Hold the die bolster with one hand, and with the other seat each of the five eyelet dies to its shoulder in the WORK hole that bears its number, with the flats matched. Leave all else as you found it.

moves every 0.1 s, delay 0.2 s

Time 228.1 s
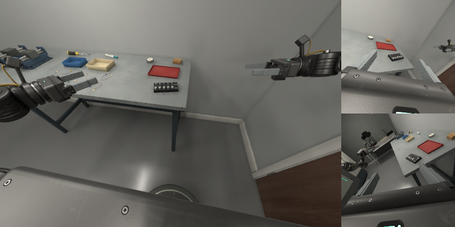C550 R581561358406520527532529590110e644562276 L425560345563511577578484439110e351591254

hold
R499500500
R498500500500500500496 L501501501
R494500502501499499500 L503503503499501500500
R488500504501499497500 L506505507498502501500
R479502506502498495500 L510509512497504501500
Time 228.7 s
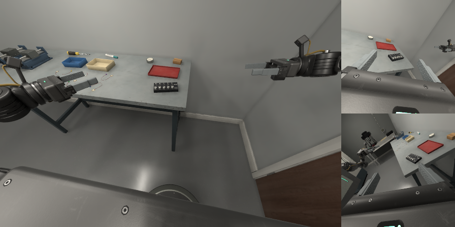C550 R580561359406521526531528591106e643562277 L425560346563511577577484439110e351591255

R469503508503497493500 L514514516496505502500
R461509511504496492500 L520517519495507503500
R457515513504496491500 L524519522494508503500
R459522512503496491500 L526519521495508503500
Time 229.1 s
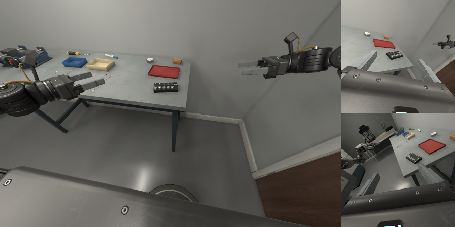C550 R571562361407526524530523592106e641561281 L430564350567516573574483435110e350587258

R464525510503497492500 L525517518496507503500
R469527508503497494500 L522514514496507503500e501477527
R470530508503497494500 L522512513496507503500e508498531
R469534509503497494500 L524512513497508503500e518519538
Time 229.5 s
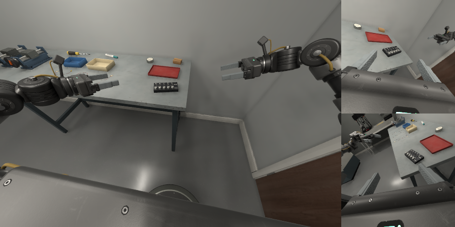C550 R554572366409536520527515595106e632561291 L440572358574524563567482429110e347572271

R467538510503496493500 L527513514497508504500e523526542
R464543511503496492500 L531515515496509505500e527523546
R460548512504495491500 L536516515495511506500e531515550
R457551511504495491500 L539517515495512508500e534509551
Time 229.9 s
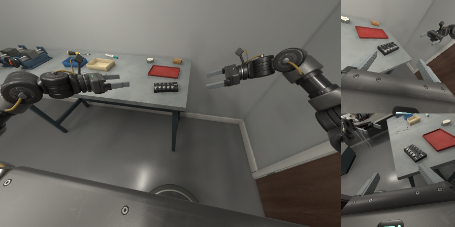C550 R541586370412544517523509597106e623564298 L451577364579531554560481422110e356580287

R458550511503494492500 L540518514496513508500
R465542510503495493500 L539517512496513509500
R472533508502497494500 L538518510496513510500
R481522505502498496500 L537517510496512511500
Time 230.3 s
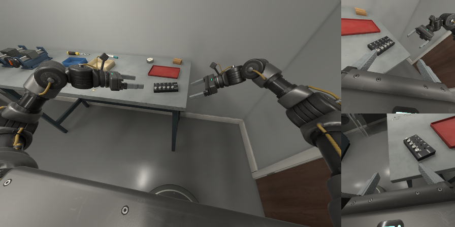C550 R526606374416553512516503599106e608568307 L466585369583542537548482414110e370584305

R490513503501499498500 L535518510497512511500
R497505501 L531518511498511511500e535484534
R498502500500500499500 L528519511498512512500e531475531
L523519513499511513500e528468528
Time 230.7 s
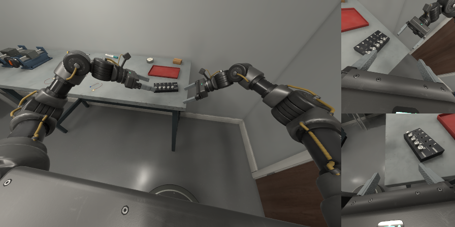C550 R520612376418556511514500599106e602569309 L480592374581555521535484408110e385580321

L520519515499510513500e529465526
L516518518500510513500e531463524
L513517521500509513500e536465523
L508514524501509514500e540464521
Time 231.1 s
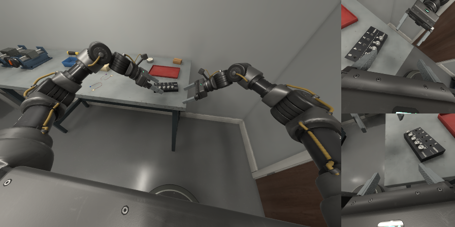C550 R520612376418556511514500599106e602569310 L487598378574567510525487404110e393570329

L505512526502508514500e542463519
L501507529503507513500e545460515
Re499501500 L498504531503507513500e550460512
L495499530503506512500e551463509
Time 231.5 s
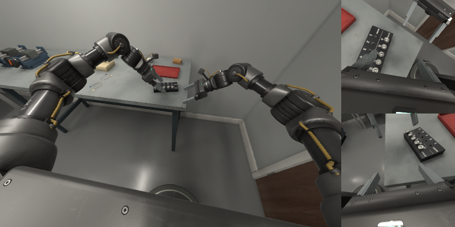C550 R520612376418556511514500599106e602569310 L490604388561579503515492401110e408557337

L494497528503505511500e551468505
L495493523503503508500
L496494516503502506500
L497497508
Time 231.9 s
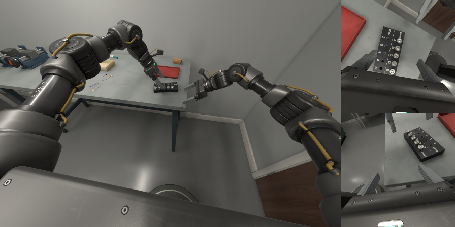C550 R520612376418556511514500599106e602569310 L488603400548588502507498400110e432540341

L499498504501500502500
L499500501500500501500
hold
hold
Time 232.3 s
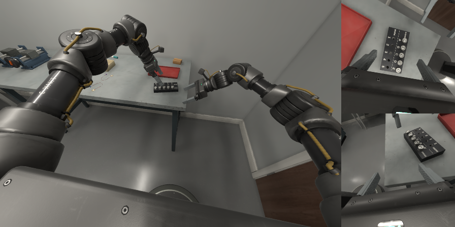C550 R520612376418556511514500599106e602569310 L488602403546589503507500400110e437538341

hold
hold
L501502501
L504504502
L508510503
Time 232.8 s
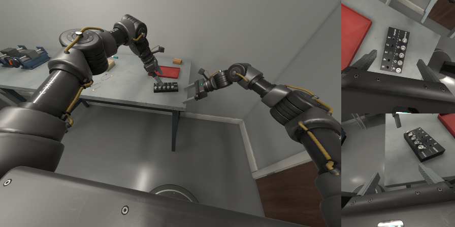C550 R520612376418556511514500599106e602569310 L488602403545589503507500400110e438538341

L511517504
L513525505
L512529505
L509530503
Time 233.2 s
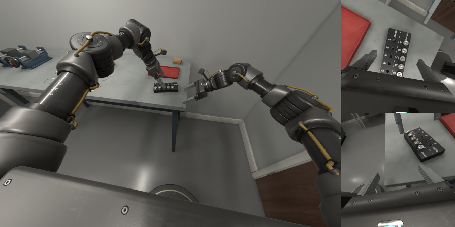C550 R520612376418556512514500599106e602569310 L491608404545589503506500400110e444542341

L504527502
L500519501
L500511501
hold
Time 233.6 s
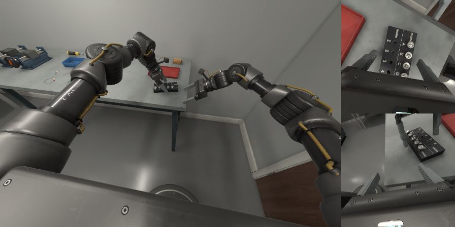C550 R520612376418556511514500599106e602569310 L494618405545589503506500400110e448549341

hold
hold
L500499499500500500460
L499500499500501500460
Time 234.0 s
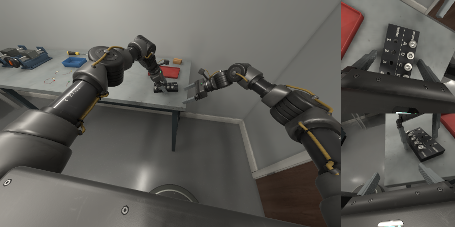C550 R520612376418556511514500599106e602569310 L494620405545589503506500400110e448549341

L500500500500501500460
L500500500500500500470
hold
hold
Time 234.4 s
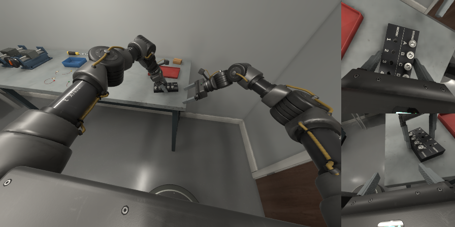C550 R520612376418556511514500599106e602569310 L494620405545589502506500400080e448549341

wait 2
L500497500
L500494500
L500486499
L499478496500501500500
L497476489500502500500
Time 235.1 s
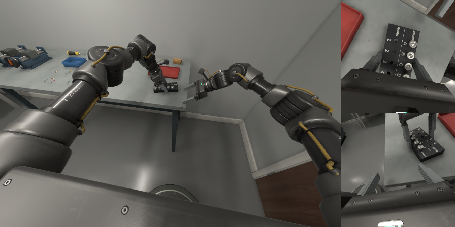C550 R520612376418556511514500599106e602569309 L494619405545589502506499400080e448548341

L493478480500504499500
L490485470500507499500
L487491461500510499500
L486499456500511499500
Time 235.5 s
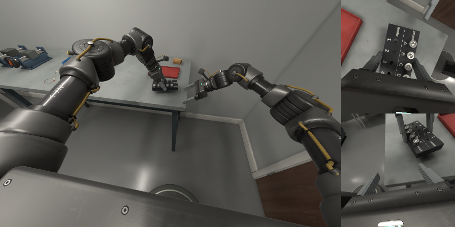C550 R520612376418556511514500599106e602569309 L492612399545589501501500400080e435544341

L488504458500510499500
L491510467499507499500
L494514478499505500500
L496515488499503500500
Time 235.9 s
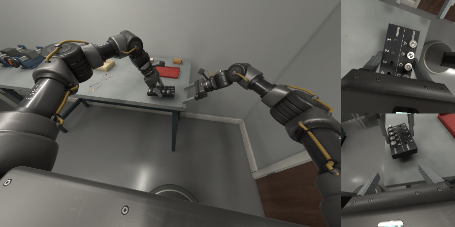C550 R520612376418556511514500599106e602569310 L488613385545589496489501401080e420545340

L499513494
L499508498
hold
L499499499
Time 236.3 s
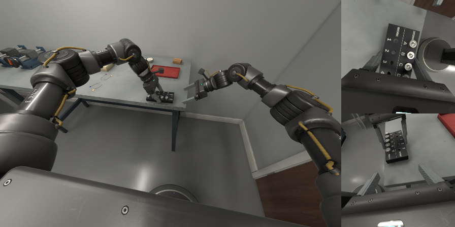C550 R520612376418556511514500599106e602569309 L486619381545589493486500401080e415549339

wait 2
R499500500
R496501500
R489503501
R481506502 L500499500
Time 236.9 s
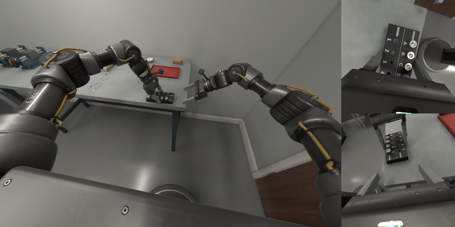C550 R519612376418556511514500599106e601569310 L486620381545589493486500401080e415550339

R475509503
R471510503
R471510504
R473509504
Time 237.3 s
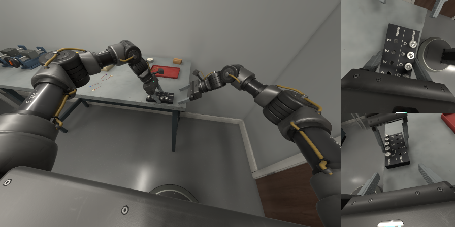C550 R511615377418556511514500599106e594571312 L486620381545589493486500401080e415550339

R479507503
R486505502
R493502501
hold
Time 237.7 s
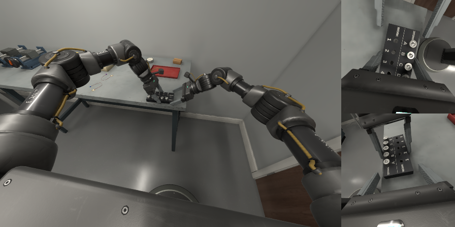C550 R502618379418556511514500599106e587572314 L486620381545589493486500401080e415550339

hold
R500500499500500500463
hold
hold
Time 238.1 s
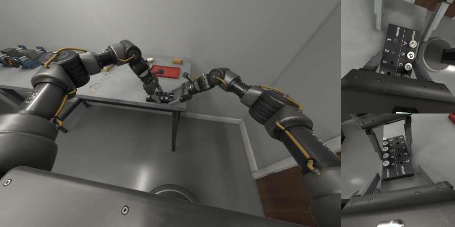C550 R501619379418556511514500599104e586572314 L486620381545589493486500401080e415550339

hold
hold
hold
hold
hold
L500498500
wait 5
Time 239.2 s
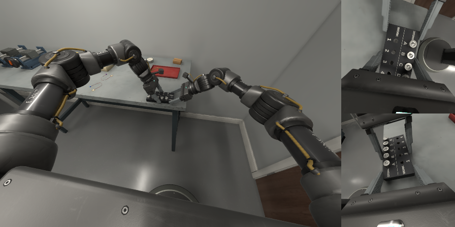C550 R501619379418556511514500599080e586572314 L486620381545589493486500401080e415550339

hold
hold
L500500499500500500516
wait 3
L500500500
hold
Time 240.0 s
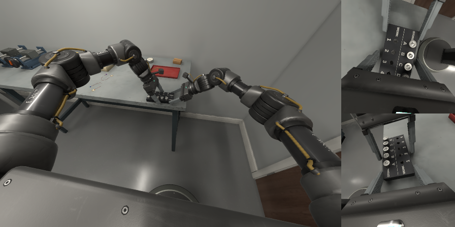C550 R501619379418556511514500599080e586572314 L486620381545589493486500401096e415550339

L500499499
L500492499
L500484500
L500477500
L500476499500500501500
L498480498501500504500
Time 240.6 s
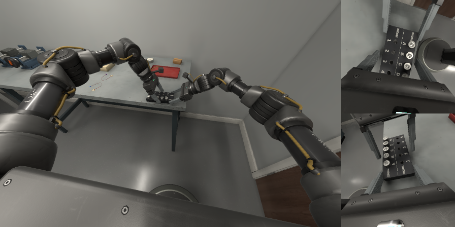C550 R501619379418556511514500599080e586572314 L486617381545589493486500401096e415549339

L494489496501500508460e508480500
L488496494502500515460e515472500
L482500492503500521460e522464499
L479501491503501525460e529462498
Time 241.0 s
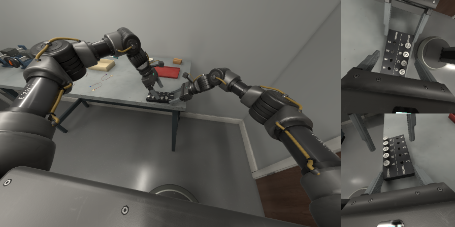C550 R501619379418556511514500599080e586573314 L485610380539592494486500401084e417539339

L479500492503500524463e532464497
L484500494503500519500e528473497
L489500496502500513500e520483497
L494500498501500507500e512490498
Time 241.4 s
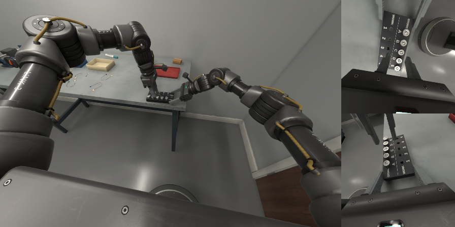C550 R501619379418556511514500599080e586572314 L478610377512599498486500401033e425529338

Le506492498
hold
R500499500
hold
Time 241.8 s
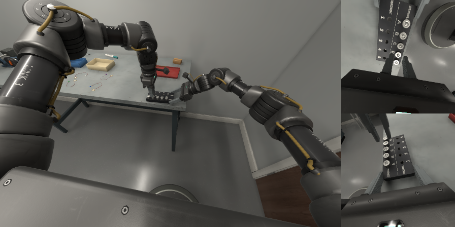C550 R501619379418556511514500599080e586572314 L475610376500600500486500401025e431523337

hold
L500501499
L500503499
L500507499
L501511500
L501513499
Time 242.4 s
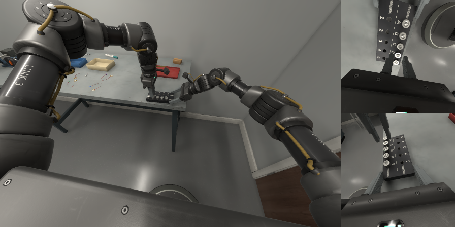C550 R501619379418556511514500599080e586572314 L475611376500600500486500401025e431524337

L501511500
L500507500
hold
hold
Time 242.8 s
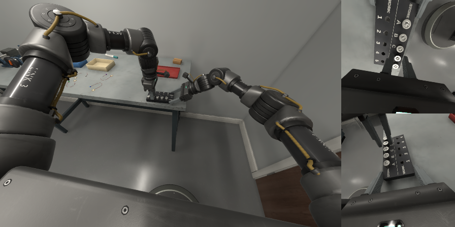C550 R501619379418556511514500599080e586572314 L475615376500600500486500401025e431526338

hold
L500500499500500500475
hold
hold
hold
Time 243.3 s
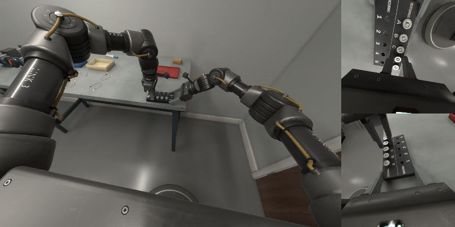C550 R501619379418556511514500599080e586572314 L475616376500600500486500401019e431526338

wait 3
L500497499
L500494499
L500488499
L500483500
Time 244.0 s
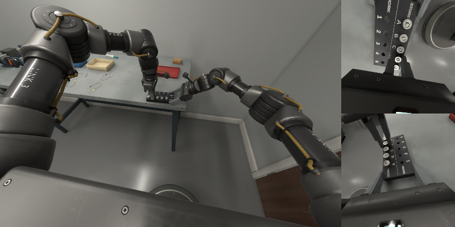C550 R501619379418556511514500599080e586572314 L475615376500600500486500401017e431526338

L500481500
L501484500500497500500
L502490501500488500500
L505495503500477500500e506499500
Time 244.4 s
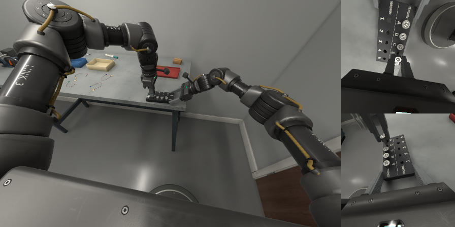C550 R501619379418556511514500599080e586572314 L475609376500600500487500401017e431522337

L508499505500464500500e511501501
L510500505500453500500e514500501
L512500506500446500500e514502501
L512499506501445500500e516501501
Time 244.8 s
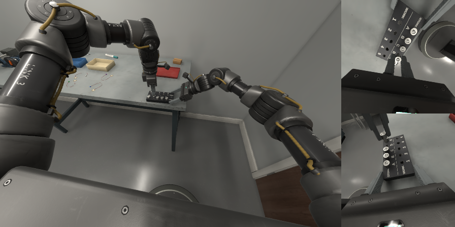C550 R501619379418556511514500599080e586572314 L478608378500600499531499405017e435522337

L512499507501445500500e516503501
L512500507501444500500e516502500
L512500506500443500500e517504501
L512500506500444500500e517503500
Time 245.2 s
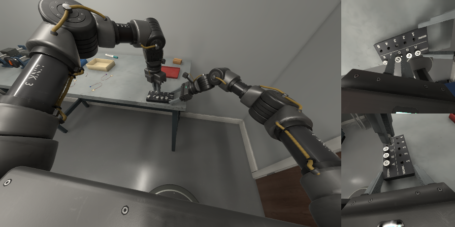C550 R501619379418556511514500599080e586572314 L482607380500600500582500443017e439523337

L512500506500444500500e517504500
L511500507500446500500e517506500
L510500506500452500500e516503499
L508501505500461500500e513503499
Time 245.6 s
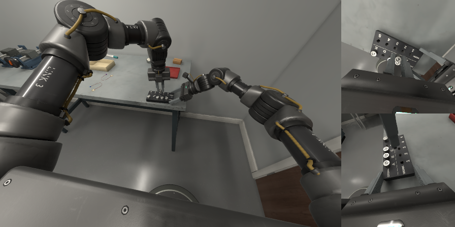C550 R501619379418556511514500599080e586572314 L487608383500600500599500516017e446524337

L505504502501475500500e509504501
L502508501501487500500e503506502
L501509500500496500500
L500506499
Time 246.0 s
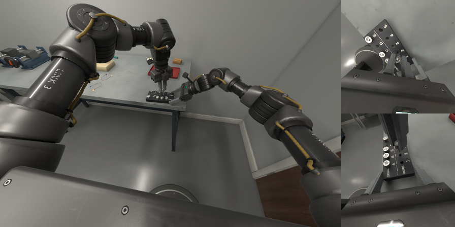C550 R501619379418556511514500599080e586572314 L489609384500600500581500559017e451527337

hold
hold
L500500500
hold
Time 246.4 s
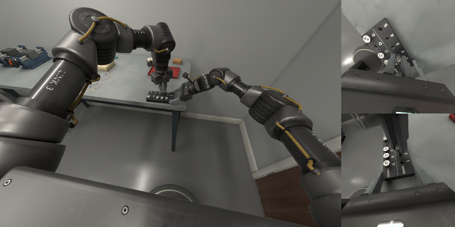C550 R501619379418556511514500599080e586572314 L490611384500600500580500560017e451528337

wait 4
L500500500
L500502500
L500504500
L499504500
L499504500
L500505500
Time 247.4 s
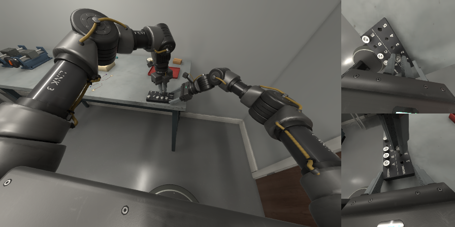C550 R501619379418556511514500599080e586572314 L490612385500600500580500560017e451528338

L500507500
L500506500
L500505500
L500504500
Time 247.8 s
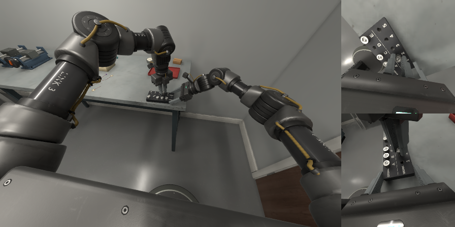C550 R501619379418556511514500599080e586572314 L489614384500600500580500560017e451530338

L500503500
hold
hold
L500501500500500500510
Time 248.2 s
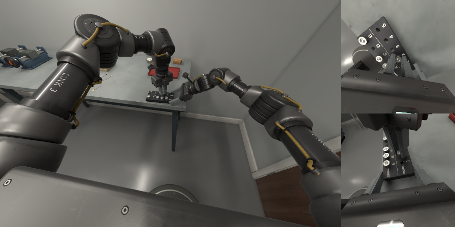C550 R501619379418556511514500599080e586572314 L489616385500600500580500560017e451531338

L500501500500500500507
hold
hold
L500499499
L500497499
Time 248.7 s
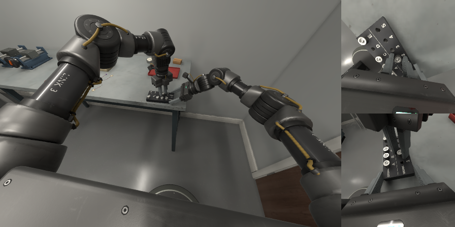C550 R501619379418556511514500599080e586572314 L489616385500600500580500560024e451531338

L500494499
L500489500
L500486499500499500500
L502487495500494500500
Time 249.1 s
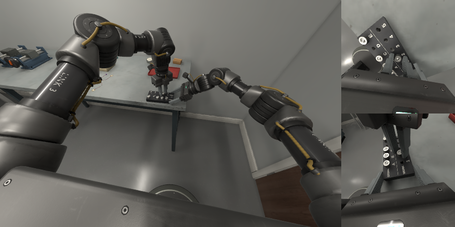C550 R501619379418556511514500599080e586572314 L489614384500600500580500560024e451530338

L505491489500488500500
L510496480500478500500e493493499
L513498474500470500500e493490498
L511501476500473500500e495491498
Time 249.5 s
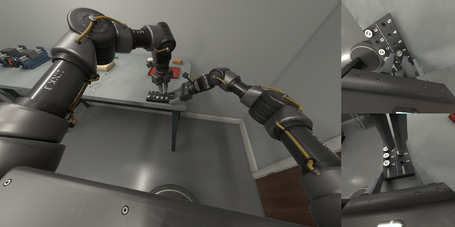C550 R501619379418556511514500599080e586572314 L491610381500600500570500571024e449527337

L508504483500481500500e497498500
L504510492e499504501
L502513497
L500512499
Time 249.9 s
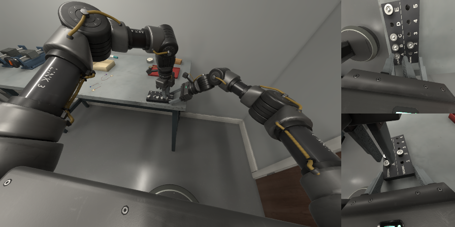C550 R501619379418556511514500599080e586572314 L495612374500600501547500588024e448526337

L500508500500500500500
hold
L500501500500499500476
L500500499
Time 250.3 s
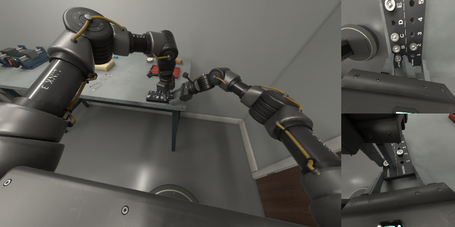C550 R501619379418556511514500599080e586572314 L495616374500600500547500588024e448527338

hold
hold
hold
hold
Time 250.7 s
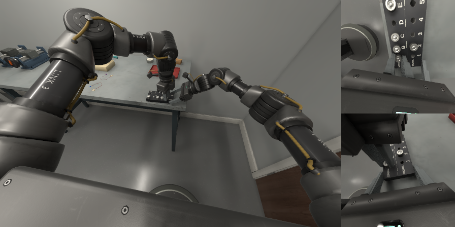C550 R501619379418556511514500599080e586572314 L495616374500600500547500588017e448528338

L500498500
L500494500
L500488500
L500483500
L500481500500501500500
L499484500500503500500
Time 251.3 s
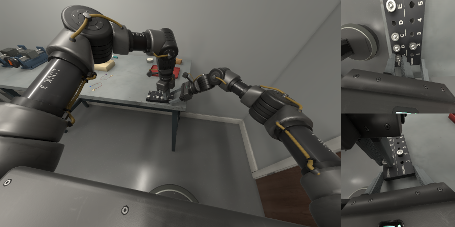C550 R501619379418556511514500599080e586572314 L495612374500600500547500588017e448525337

L498490501500512500500
L497495502500522500500
L495499504500537500500
L494499505500547500500
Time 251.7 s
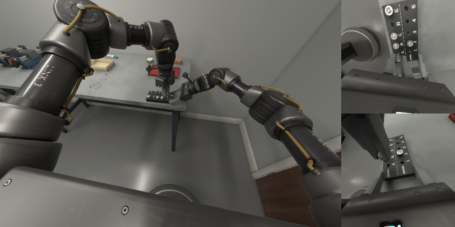C550 R501619379418556511514500599080e586572314 L494608374500600500559500581017e448522336

L493499506500554500500
L493499506500555500500
L492500507500556500500e499495498
L492499507501556499500e497499501
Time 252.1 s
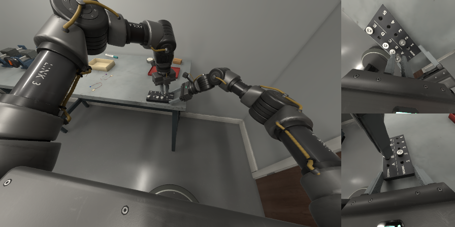C550 R501619379418556511514500599080e586572314 L492607376500600500597500525017e448519335

L492500507500556499500e496503502
L493500507500556500500e497503501
L493500506500556500500e499503501
L493499506501556500500e498503502
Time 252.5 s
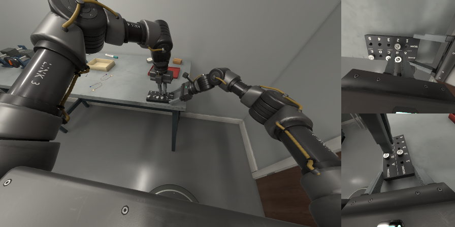C550 R501619379418556511514500599080e586572314 L489608379500600500592499460017e447519335

L492499506500556500500e497504502
L492499507500556500500e498504502
L493500507500556500500e499504501
L493500507500556500500e499502500
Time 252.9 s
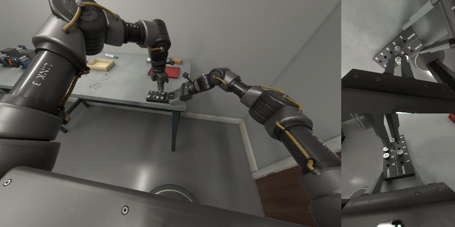C550 R501619379418556511514500599080e586572314 L486608382500600500531500405017e446520336

L493500505500550500500e500502501
L495501504500541500500e500500500
L497504502500526500500e500502501
L499508501500514500500
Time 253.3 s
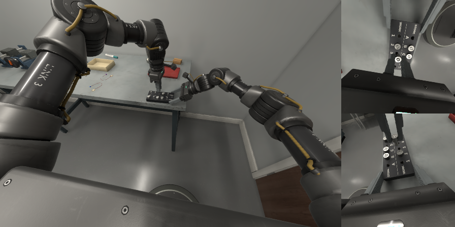C550 R501619379418556511514500599080e586572314 L483608384500600500465500406017e446521336

L499508500500505500500
L499507500
hold
hold
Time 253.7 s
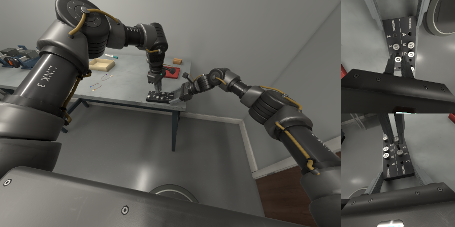C550 R501619379418556511514500599080e586572314 L483611385500600499453499412017e446523336

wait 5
L501500500
L501501501
hold
hold
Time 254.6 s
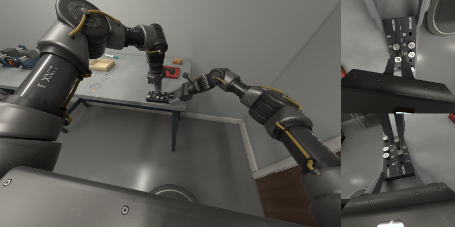C550 R501619379418556511514500599080e586572314 L483611385500600499454500411017e447523337

L500502500
L500504500
L500504500
L500503500
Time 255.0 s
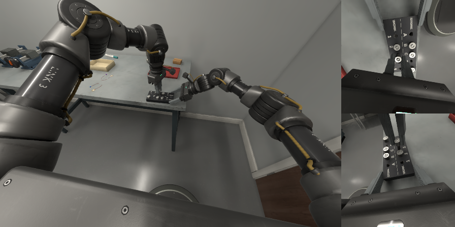C550 R501619379418556511514500599080e586572314 L483612385500600499454500411017e447524337

L500505500
L500507500
L500506500
L500505500
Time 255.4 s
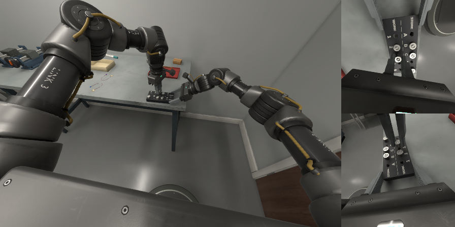C550 R501619379418556511514500599080e586572314 L483614385500600499454499411017e447525337

L500504500
L500503500
hold
hold
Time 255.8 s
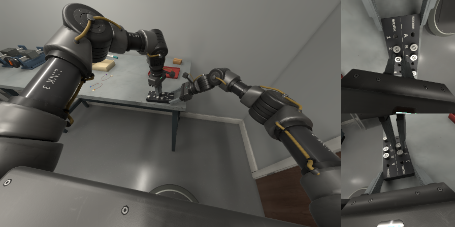C550 R501619379418556511514500599080e586572314 L483616385500600499454499411017e447526338

L500501499501500500510
L500501499501500500507
hold
L500500500
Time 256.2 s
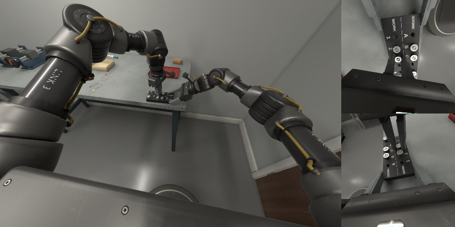C550 R501619379418556511514500599080e586572314 L483616385500600500454500411024e446526338

L500498500
L500496500
L500492500
L500487499
L500485497
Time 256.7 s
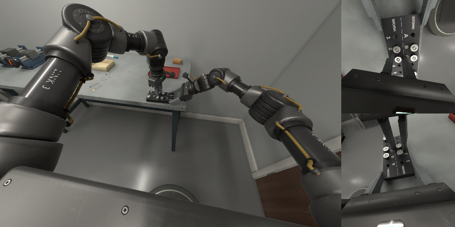C550 R501619379418556511514500599080e586572314 L483616385500600500454500411024e446525337

L499488492
L498494485
L497497477
L497500476
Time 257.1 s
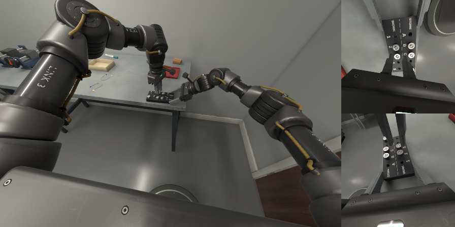C550 R501619379418556511514500599080e586572314 L483611383500600500454500411024e444522336

L497504483
L499508491
L500512496
L500512498
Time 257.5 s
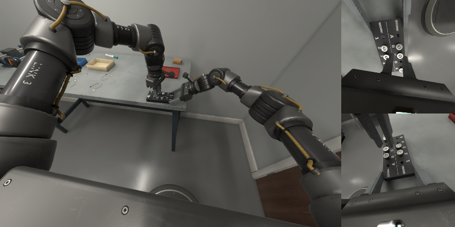C550 R501619379418556512514500599080e586572314 L482612376500600501454501411024e438520336

L500510499
L500505500
hold
L500500500
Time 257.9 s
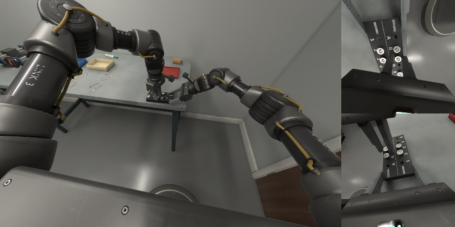C550 R501619379418556512514500599080e586572314 L482616375500600500454500411024e438523337

L500500500500501500476
hold
hold
hold
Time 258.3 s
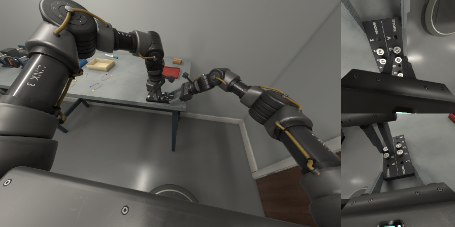C550 R501619379418556512514500599080e586572314 L482616375500600500453500412018e438523337

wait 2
L500498500
L500495500
L500491500
L500487500
L500486500500499500500
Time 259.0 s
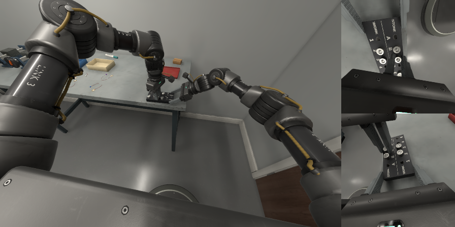C550 R501619379418556512514500599080e586572314 L482615375500600500453500412017e438522337

L500488500500497500500
L499493500500488500500
L497496502500478500500
L496498503500464500500
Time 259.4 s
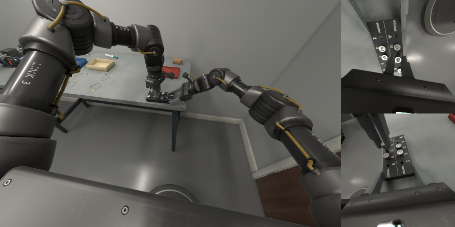C550 R501619379418556512514500599080e586572314 L482611376500600500455500410017e438520336

L494499504500453500500
L494500505500446500500
L493500506500444500500e496508502
L494500505500444500500e498504501
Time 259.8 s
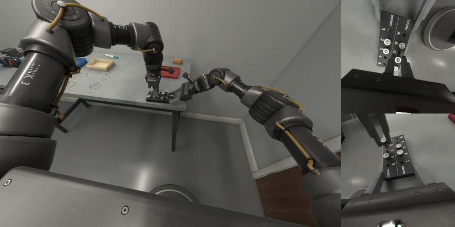C550 R501619379418556512514500599080e586572314 L480610377500600500505500400017e436523337

L494500505500445500500e499500500
L494499505500444500500e499501501
L494500505500445500500e499500500
L494499505500444500500e499502501
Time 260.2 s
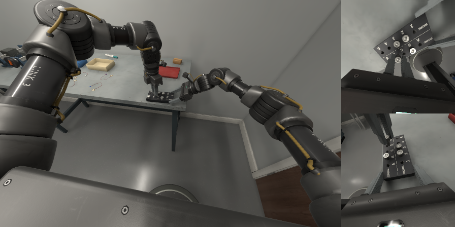C550 R501619379418556512514500599080e586572314 L478610379500600500573500431017e435524337

L494499505500444500500e499503501
L494499505500444500500e499503501
L494500505500444501500e501501500
L493500505500444501500e500501500
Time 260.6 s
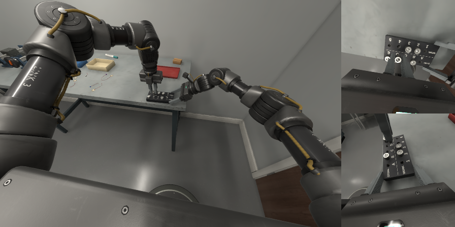C550 R501619379418556512514500599080e586572314 L475610381501600500600499500017e434525338

L494499505501443500500e500500501
L494500505501444500500e498502501
L494499506500444500500e500501500
L493500505500444500500e500501500
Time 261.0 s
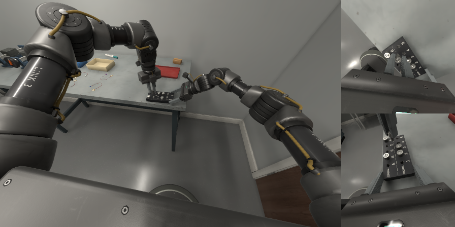C550 R501619379418556512514500599080e586572314 L473610384500600500572500569017e434525338

L494499505500445500500e500501500
L494500505500447500500e500503501
L495501504500453500500e501501500
L496503503500465500500e501502501
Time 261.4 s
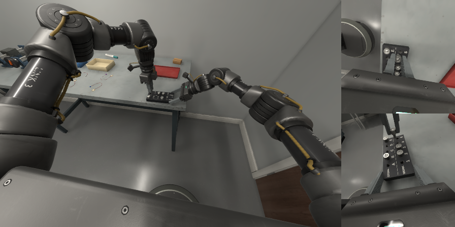C550 R501619379418556512514500599080e586572314 L471610386500600500514500599017e434526338

L498503501500479500500
L499503500500490500500
hold
L500500500
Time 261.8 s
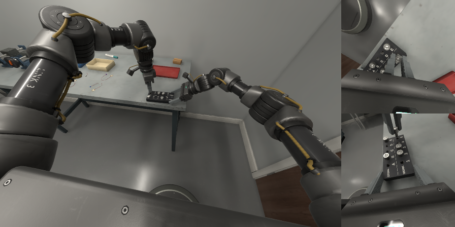C550 R501619379418556512514500599080e586573314 L469611387500600500464500593017e434528338

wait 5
L500500500
L501502500
L501504499
L500504499
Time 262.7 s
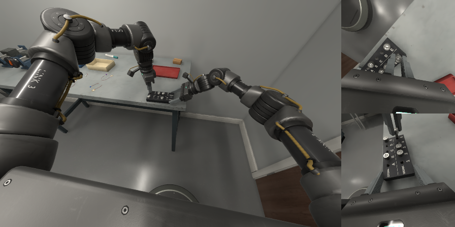C550 R501619379418556512514500599080e586572314 L469612387500600500462500593017e434528339

L499503499
L500504500
L500505500
L500505500
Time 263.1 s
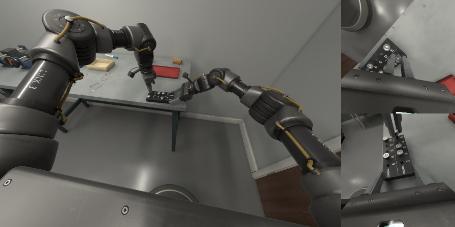C550 R501619379418556512514500599080e586572314 L469613387500600500462500593017e434529339

L500505500
L500505500
L500504500
L500503500
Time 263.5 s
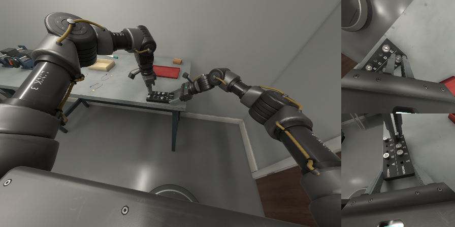C550 R501619379418556512514500599080e586573314 L469615387500600500462500593017e434530339

hold
hold
L500500500
hold
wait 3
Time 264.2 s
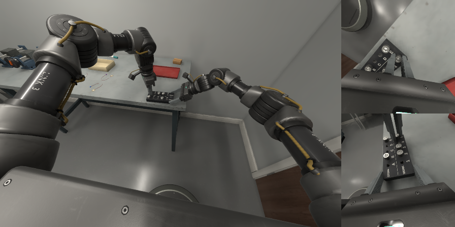C550 R501619379418556512514500599080e586573314 L469616387500600500462500593017e434531339

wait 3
L500500500500500500510
L500500500500500500507
hold
hold
L500499499
L500497499
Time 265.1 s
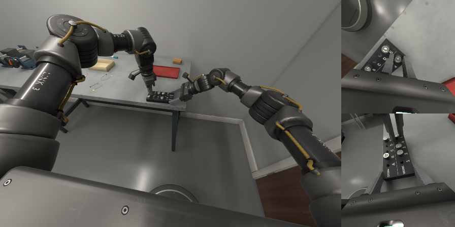C550 R501619379418556512514500599080e586573314 L469616387500600500462500593024e434531339

L500494499
L500489500
L500486499500501500500
L500487498500506500500
L499492494500513500500
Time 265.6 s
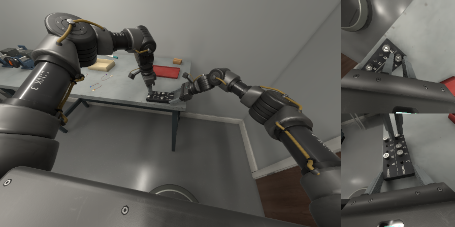C550 R501619379418556512514500599080e586573314 L469613387500600500463500593024e434529339

L498496489500527500500
L497498484500540500500
L497499481500548500500
L497500481500547500500e487485494
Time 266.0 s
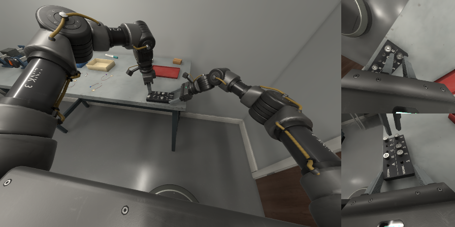C550 R501619379418556512514500599080e586572314 L469611384500600500486500599024e431525338

L498502485500536500500
L499503490500524500500
L500508495
L500511498500504500500
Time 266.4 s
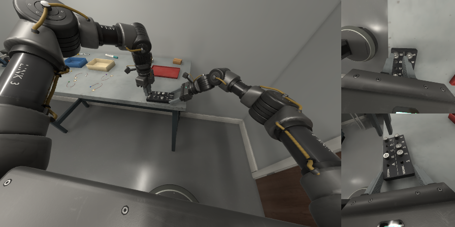C550 R501619379418556512514500599080e586572314 L468611379500600501538500592024e427521336

L500512499
L500510500
hold
L500502500500499500476
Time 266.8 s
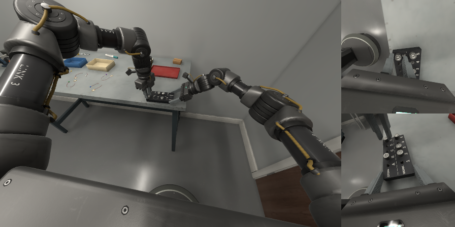C550 R501619379418556512514500599080e586573314 L468615377500600501548500588024e427523336

hold
hold
hold
hold
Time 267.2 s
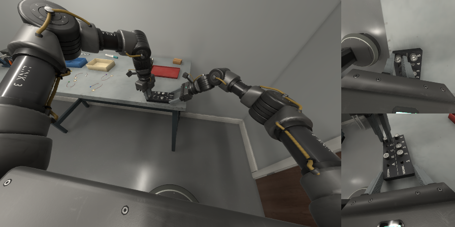C550 R501619379418556512514500599080e586572314 L468616377500600500547500588017e427524337

hold
L500498499
L500495499
L500491499
L500487499
L500486499
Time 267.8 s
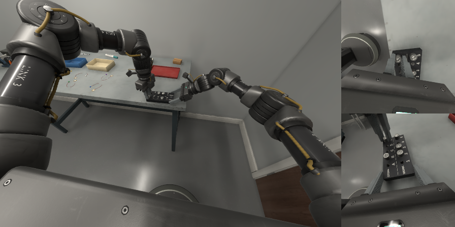C550 R501619379418556511514500599080e586572314 L468615377500600501547500588017e427523337

L501488500500498500500
L504492504500489500500
L508496509500478500500
L513499515500464500500
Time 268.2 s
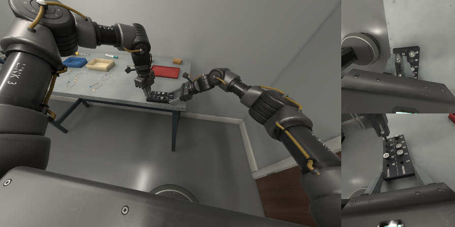C550 R501619379418556512514500599080e586572314 L469610378500600501542500591017e427521336

L516500518500455500500
L516501517500456500500e527512505
L513503513500465500500
L508503508501479500500
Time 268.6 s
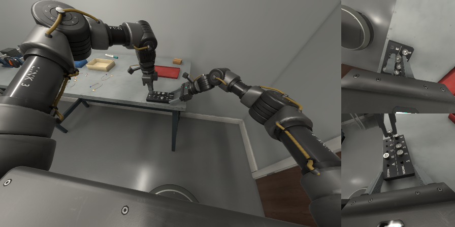C550 R501619379418556512514500599080e586572314 L473610383500600500497500600017e433524337

L503504503501490500500
hold
hold
hold
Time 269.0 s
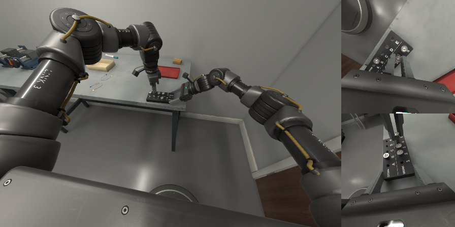C550 R501619379418556511514500599080e586573314 L476612386500600500471500596017e439528338

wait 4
L500500500
hold
L501502499
L501503499
L500504499
L500504500
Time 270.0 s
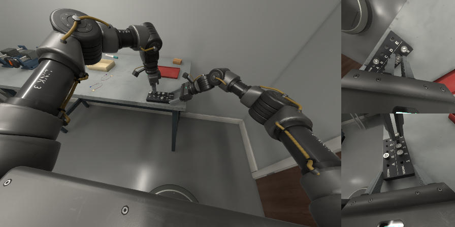C550 R501619379418556511514500599080e586573314 L476612386500600500471499596017e439528339

L500504500
L500505500
L500505500
L500505499
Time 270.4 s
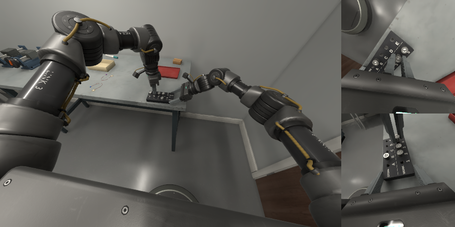C550 R501619379418556512514500599080e586573314 L476614386500600500471500596017e439530339

L500505499
L500504499
hold
L500501500
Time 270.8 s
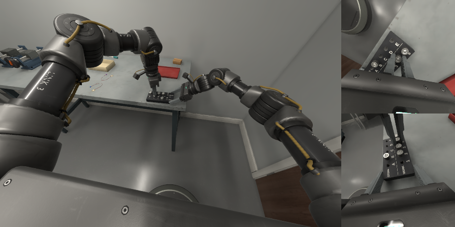C550 R501619379418556512514500599080e586572314 L476616386500600501471499596017e439531339

hold
hold
L500501500500500500510
L500501500500500500507
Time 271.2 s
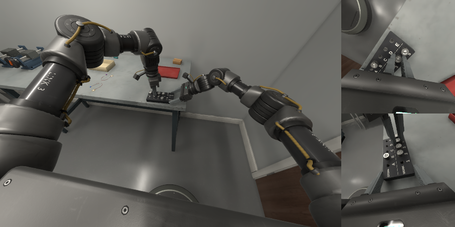C550 R501619379418556512514500599080e586573314 L476616386500600500471500596017e439531339

hold
hold
L500499499
L500497499
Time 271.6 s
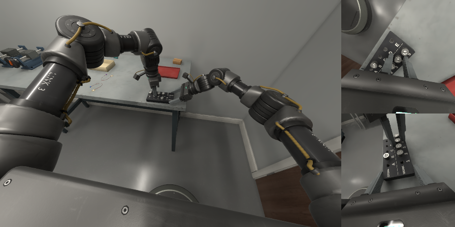C550 R501619379418556512514500599080e586573314 L476617386500600500471500596026e439531339

L500494500
L500489500
L501485499500499500500
L503486496500494500500
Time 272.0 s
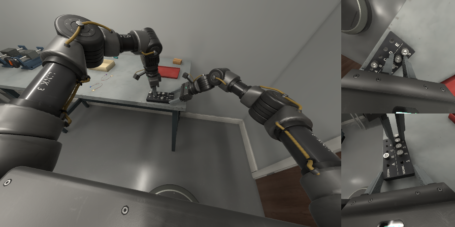C550 R501619379418556512514500599080e586573314 L476615386500600500471500596024e439530339

L507490492500488500500e503491498
L516496485500474500500e504493498
L524498478500463500500e505491497
L526500475500458500500e506494498
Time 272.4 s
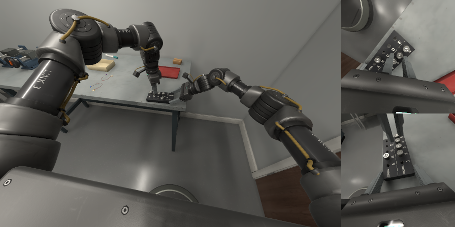C550 R501619379418556511514500599080e586572314 L478611384500600500460500592024e440527338

L523500477500462500500e506494498
L515504485500474499500e504500500
L508507492500487499500
L502511497
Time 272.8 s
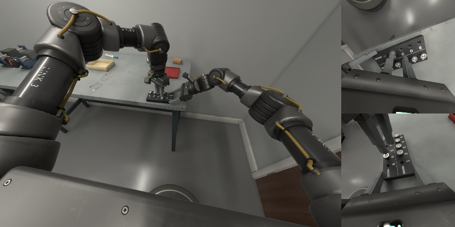C550 R501619379418556511514500599080e586572314 L487611376499600500420499560024e442525338

L500512499499499500500
L500510500
L500506500500500500476
hold
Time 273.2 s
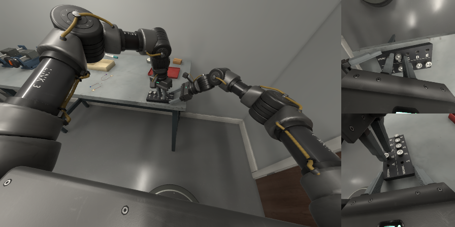C550 R501619379418556512514500599080e586572314 L488614374500600500416500555024e442527338

hold
hold
hold
hold
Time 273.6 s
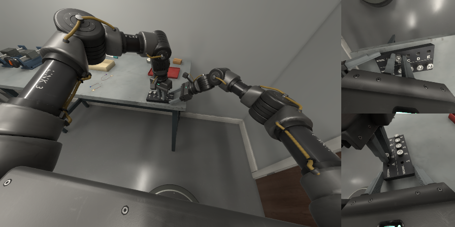C550 R501619379418556511514500599080e586572314 L488616375500600500416500555017e442528338

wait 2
L500498500
L500496500
L500491499
L500487499
L500486500
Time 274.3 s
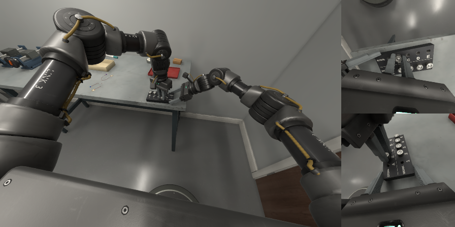C550 R501619379418556511514500599080e586572314 L488615375500600500416500555017e442527338

L501488500500502500500
L502492502500511500500
L504496504500523500500
L506499507500537500500
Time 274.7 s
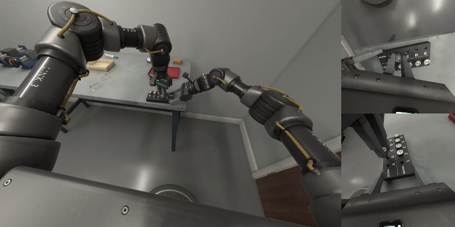C550 R501619379418556511514500599080e586572314 L489610375500600500419500559017e442524337

L509500509500548500500e519490495
L510499511500554500500
L510499511501556500500e520496496
L509499511501555500500e516505499
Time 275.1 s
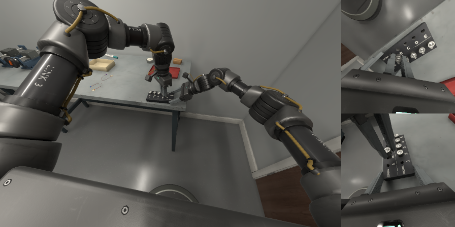C550 R501619379418556511514500599080e586572314 L492610378500600500466500594017e449521336

L509500510500554500500e516509500
L508501509500547500500e515508500
L507502506500537500500e512505499
L504504504501523500500e507507501
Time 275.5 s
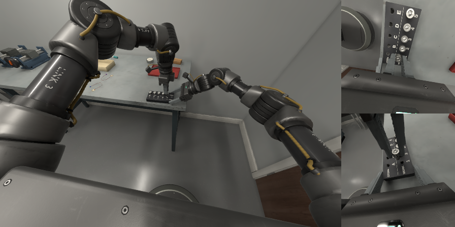C550 R501619379418556511514500599080e586572314 L495610382500600500535500594017e456524335

L502503501501511500500
L500502500
hold
hold
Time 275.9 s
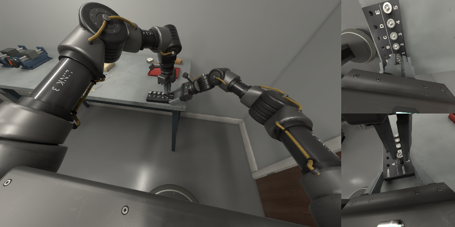C550 R501619379418556511514500599080e586572314 L496611383500600501554500584017e457525336

L500500500
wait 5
L500501500
L500503500
L500504500
L500504499
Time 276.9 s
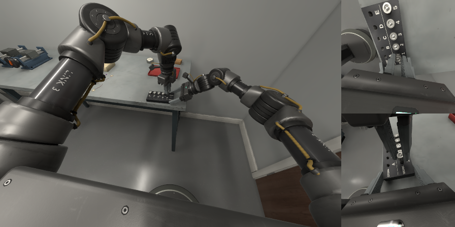C550 R501619379418556511514500599080e586572314 L496612384500600501554500584017e457526336

L500503499
L500505500
L500505500
L500506500
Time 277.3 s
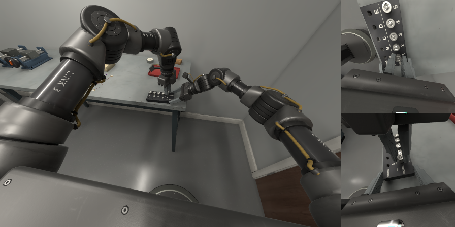C550 R501619379418556512514500599080e586572314 L496613383500600501554500584017e457527336

L500505500500500500500
L500504500
L500503500
hold
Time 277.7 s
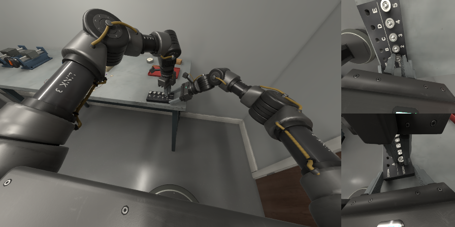C550 R501619379418556511514500599080e586572314 L496616383500600500554500584017e457528336

hold
L500501500500500500510
L500501500500500500507
hold
hold
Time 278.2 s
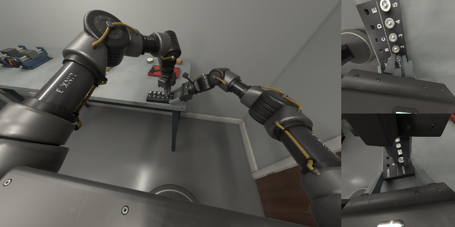C550 R501619379418556512514500599080e586572314 L496616384500600500554500584022e458529337

hold
L500497499
L500494499
L500488500
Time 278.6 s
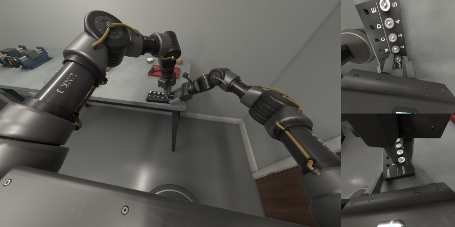C550 R501619379418556512514500599080e586572314 L496616383500600500554500584024e458529336

L499484500500501500540
L499485500500503499540
L498490499500508499540
L497495499500520497540
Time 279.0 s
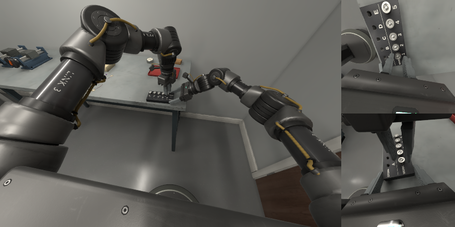C550 R501619379418556512514500599080e586572314 L496611384500600500555500583034e457526336

L496498499500533494540
L494499498501545492540e472495503
L493499498503551490527e468496503
L493499498505555490500e466498502
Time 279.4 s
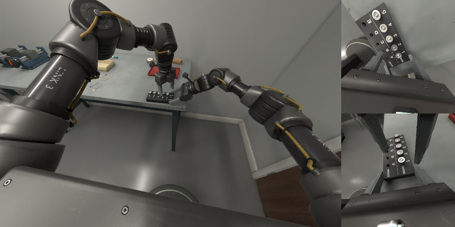C550 R501619379418556512514500599080e586572314 L495610383507600499583495556091e451523336

L492499498507556489500e468499502
L492498498509555489500e468499501
L492498498510555489500e469500500
L492498498512554489500e471502500
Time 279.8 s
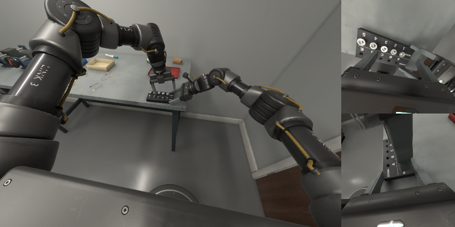C550 R501619379418556511514500599080e586572314 L492610382520598498597480484104e438522337

L493499498514554488500e472502499
L493499498516553488500e471503498
L492498498517553488500e472506498
L493498498518550488500e474506498
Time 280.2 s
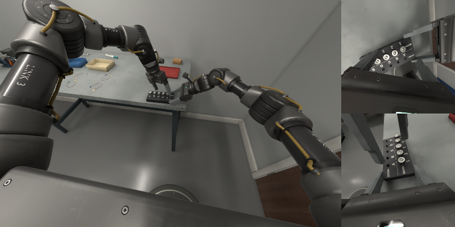C550 R501619379418556511514500599080e586572314 L489609382533594496557477421104e427523337

L493499498518546489500e477506498
L495500498515536491500e482507499
L496502499511525494500e488508500
L498508499506513497500e494508501
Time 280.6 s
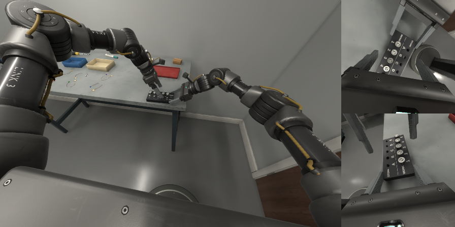C550 R501619379418556511514500599080e586572314 L486609381543590494498494400104e418525336

L500515499e498510502
L500520499e500512503
L500522500e502514504
L500519500e501512503
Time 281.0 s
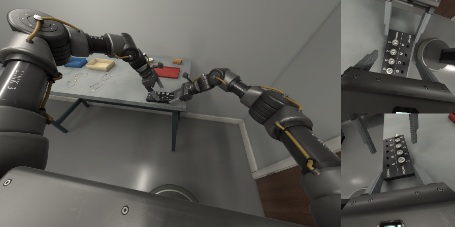C550 R501619379418556512514500599080e586572314 L486613381545589494486500401104e417528336

L500513500500500499465e501508502
L500507500e500504501
L500503500500500500500e499501500
hold
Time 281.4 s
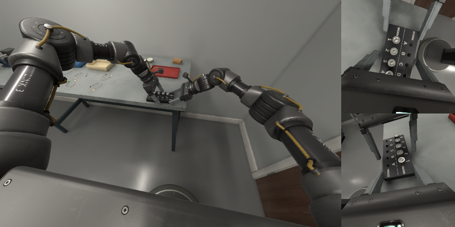C550 R501619379418556511514500599080e586572314 L486620381545589493486500401096e417532338

hold
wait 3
R500499499500500500524
hold
hold
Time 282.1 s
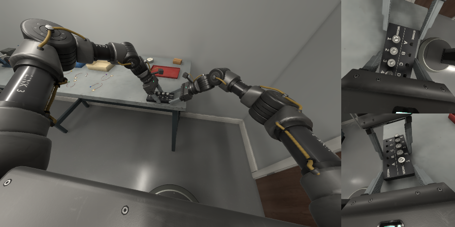C550 R501619379418556512514500599080e586572314 L486620381545589493486500401080e418533338

R501501500
hold
R501500500
R503497499 L500498500
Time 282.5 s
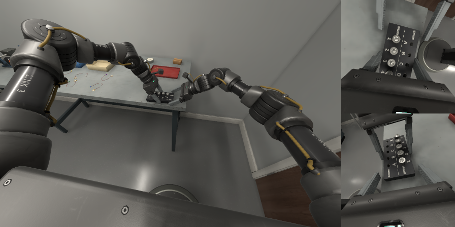C550 R501619379418556512514500599104e587572314 L486620381545589493486500401080e418533338

R508493499 L500496500
R515486498 L500490500
R522479497 L501482501
R527474495 L503476505501498500500
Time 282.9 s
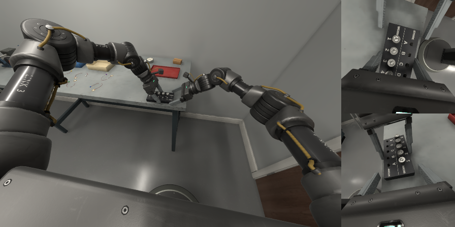C550 R503618378418556512514500599104e588572314 L486620381545589493486500401080e418533338

R531472494 L504475512500496499500
R531472495 L507481523500494499500
R530473496 L510489535500492500500
R526477496 L512499541501491500500
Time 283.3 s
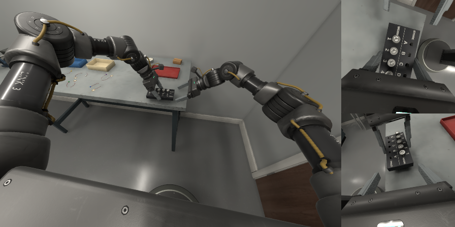C550 R514607377418556512514500599104e599566311 L487612385545589495489500401080e420529337

R520482497 L513503541501490500500
R512489497 L511508534501491500500
R505493498 L508512525501493500500
L503515515
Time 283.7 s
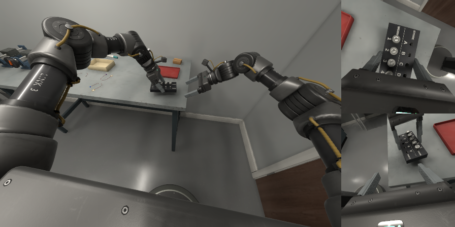C550 R523599376418556512514500599104e605562309 L492613399545589500501499400080e435535340

L501515506
L499510501500499500500
L499505499
hold
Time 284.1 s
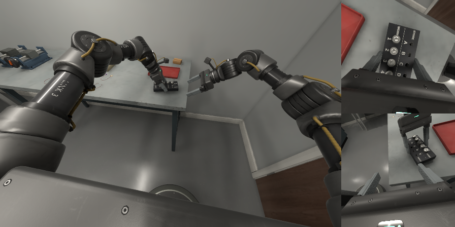C550 R524598375418556512514500599104e606561309 L494619405545589502506500400080e440541341

hold
hold
hold
L500497500
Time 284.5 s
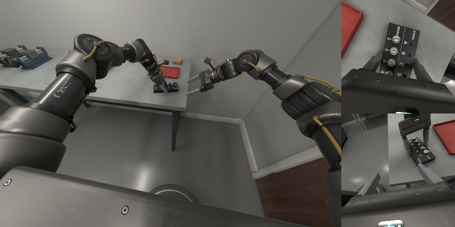C550 R524598376418556512514500599104e606561309 L493620405545589503506500400080e440542341

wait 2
L499497499
hold
L500500499500500500524
hold
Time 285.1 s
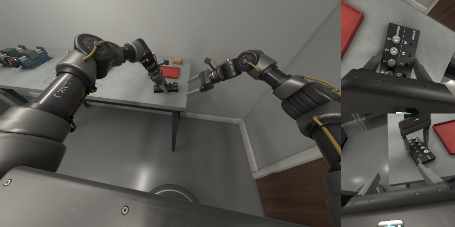C550 R524599376418556511514500599104e606561309 L493620405545589503507500400080e440542341

hold
hold
hold
hold
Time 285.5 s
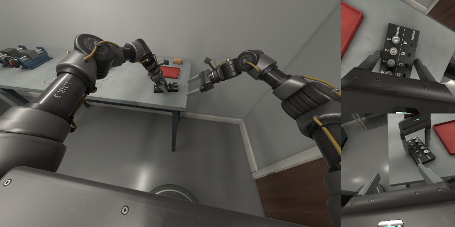C550 R524598376418556512514500599104e606561309 L494620405545589503506500400104e440542341

hold
hold
L499500500
L498496500
L495489500
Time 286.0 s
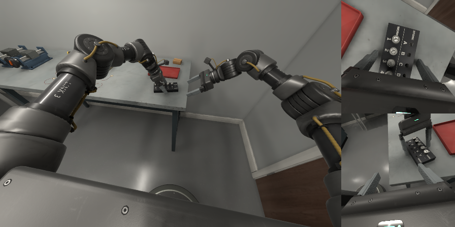C550 R524598376418556512514500599104e606561309 L493620405545589503506500400104e440542341

L492477499
L488467498
L486459498
L484456499
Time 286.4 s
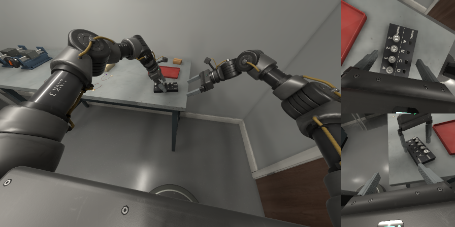C550 R524598376418556512514500599104e606561309 L491613405545589503507500400104e437536340

L485458499
L487463499
L490472499
L494482499
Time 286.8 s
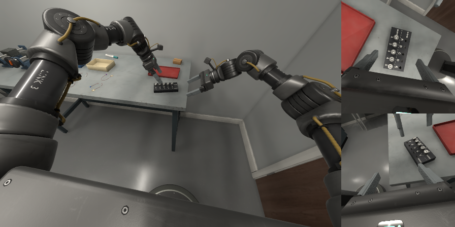C550 R524598376418556512514500599104e606561309 L485597405545589503507500400104e432526338

hold
hold
L500500500
hold
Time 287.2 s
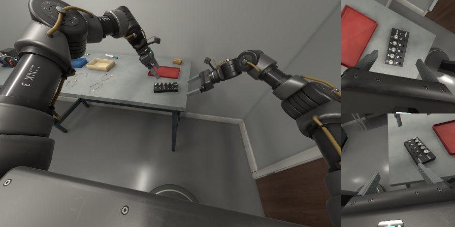C550 R524598376418556512514500599104e606561309 L483592405545589503507500400104e432523337

hold
hold
hold
hold
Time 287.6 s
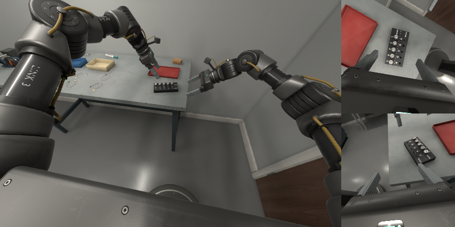C550 R524598376418556512514500599104e606561309 L483592405545589503506500400104e432523337

hold
hold
hold
hold
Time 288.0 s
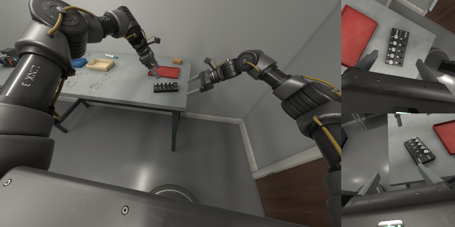C550 R524598376418556512514500599104e606561309 L483592405545589503506500400104e432523337

done
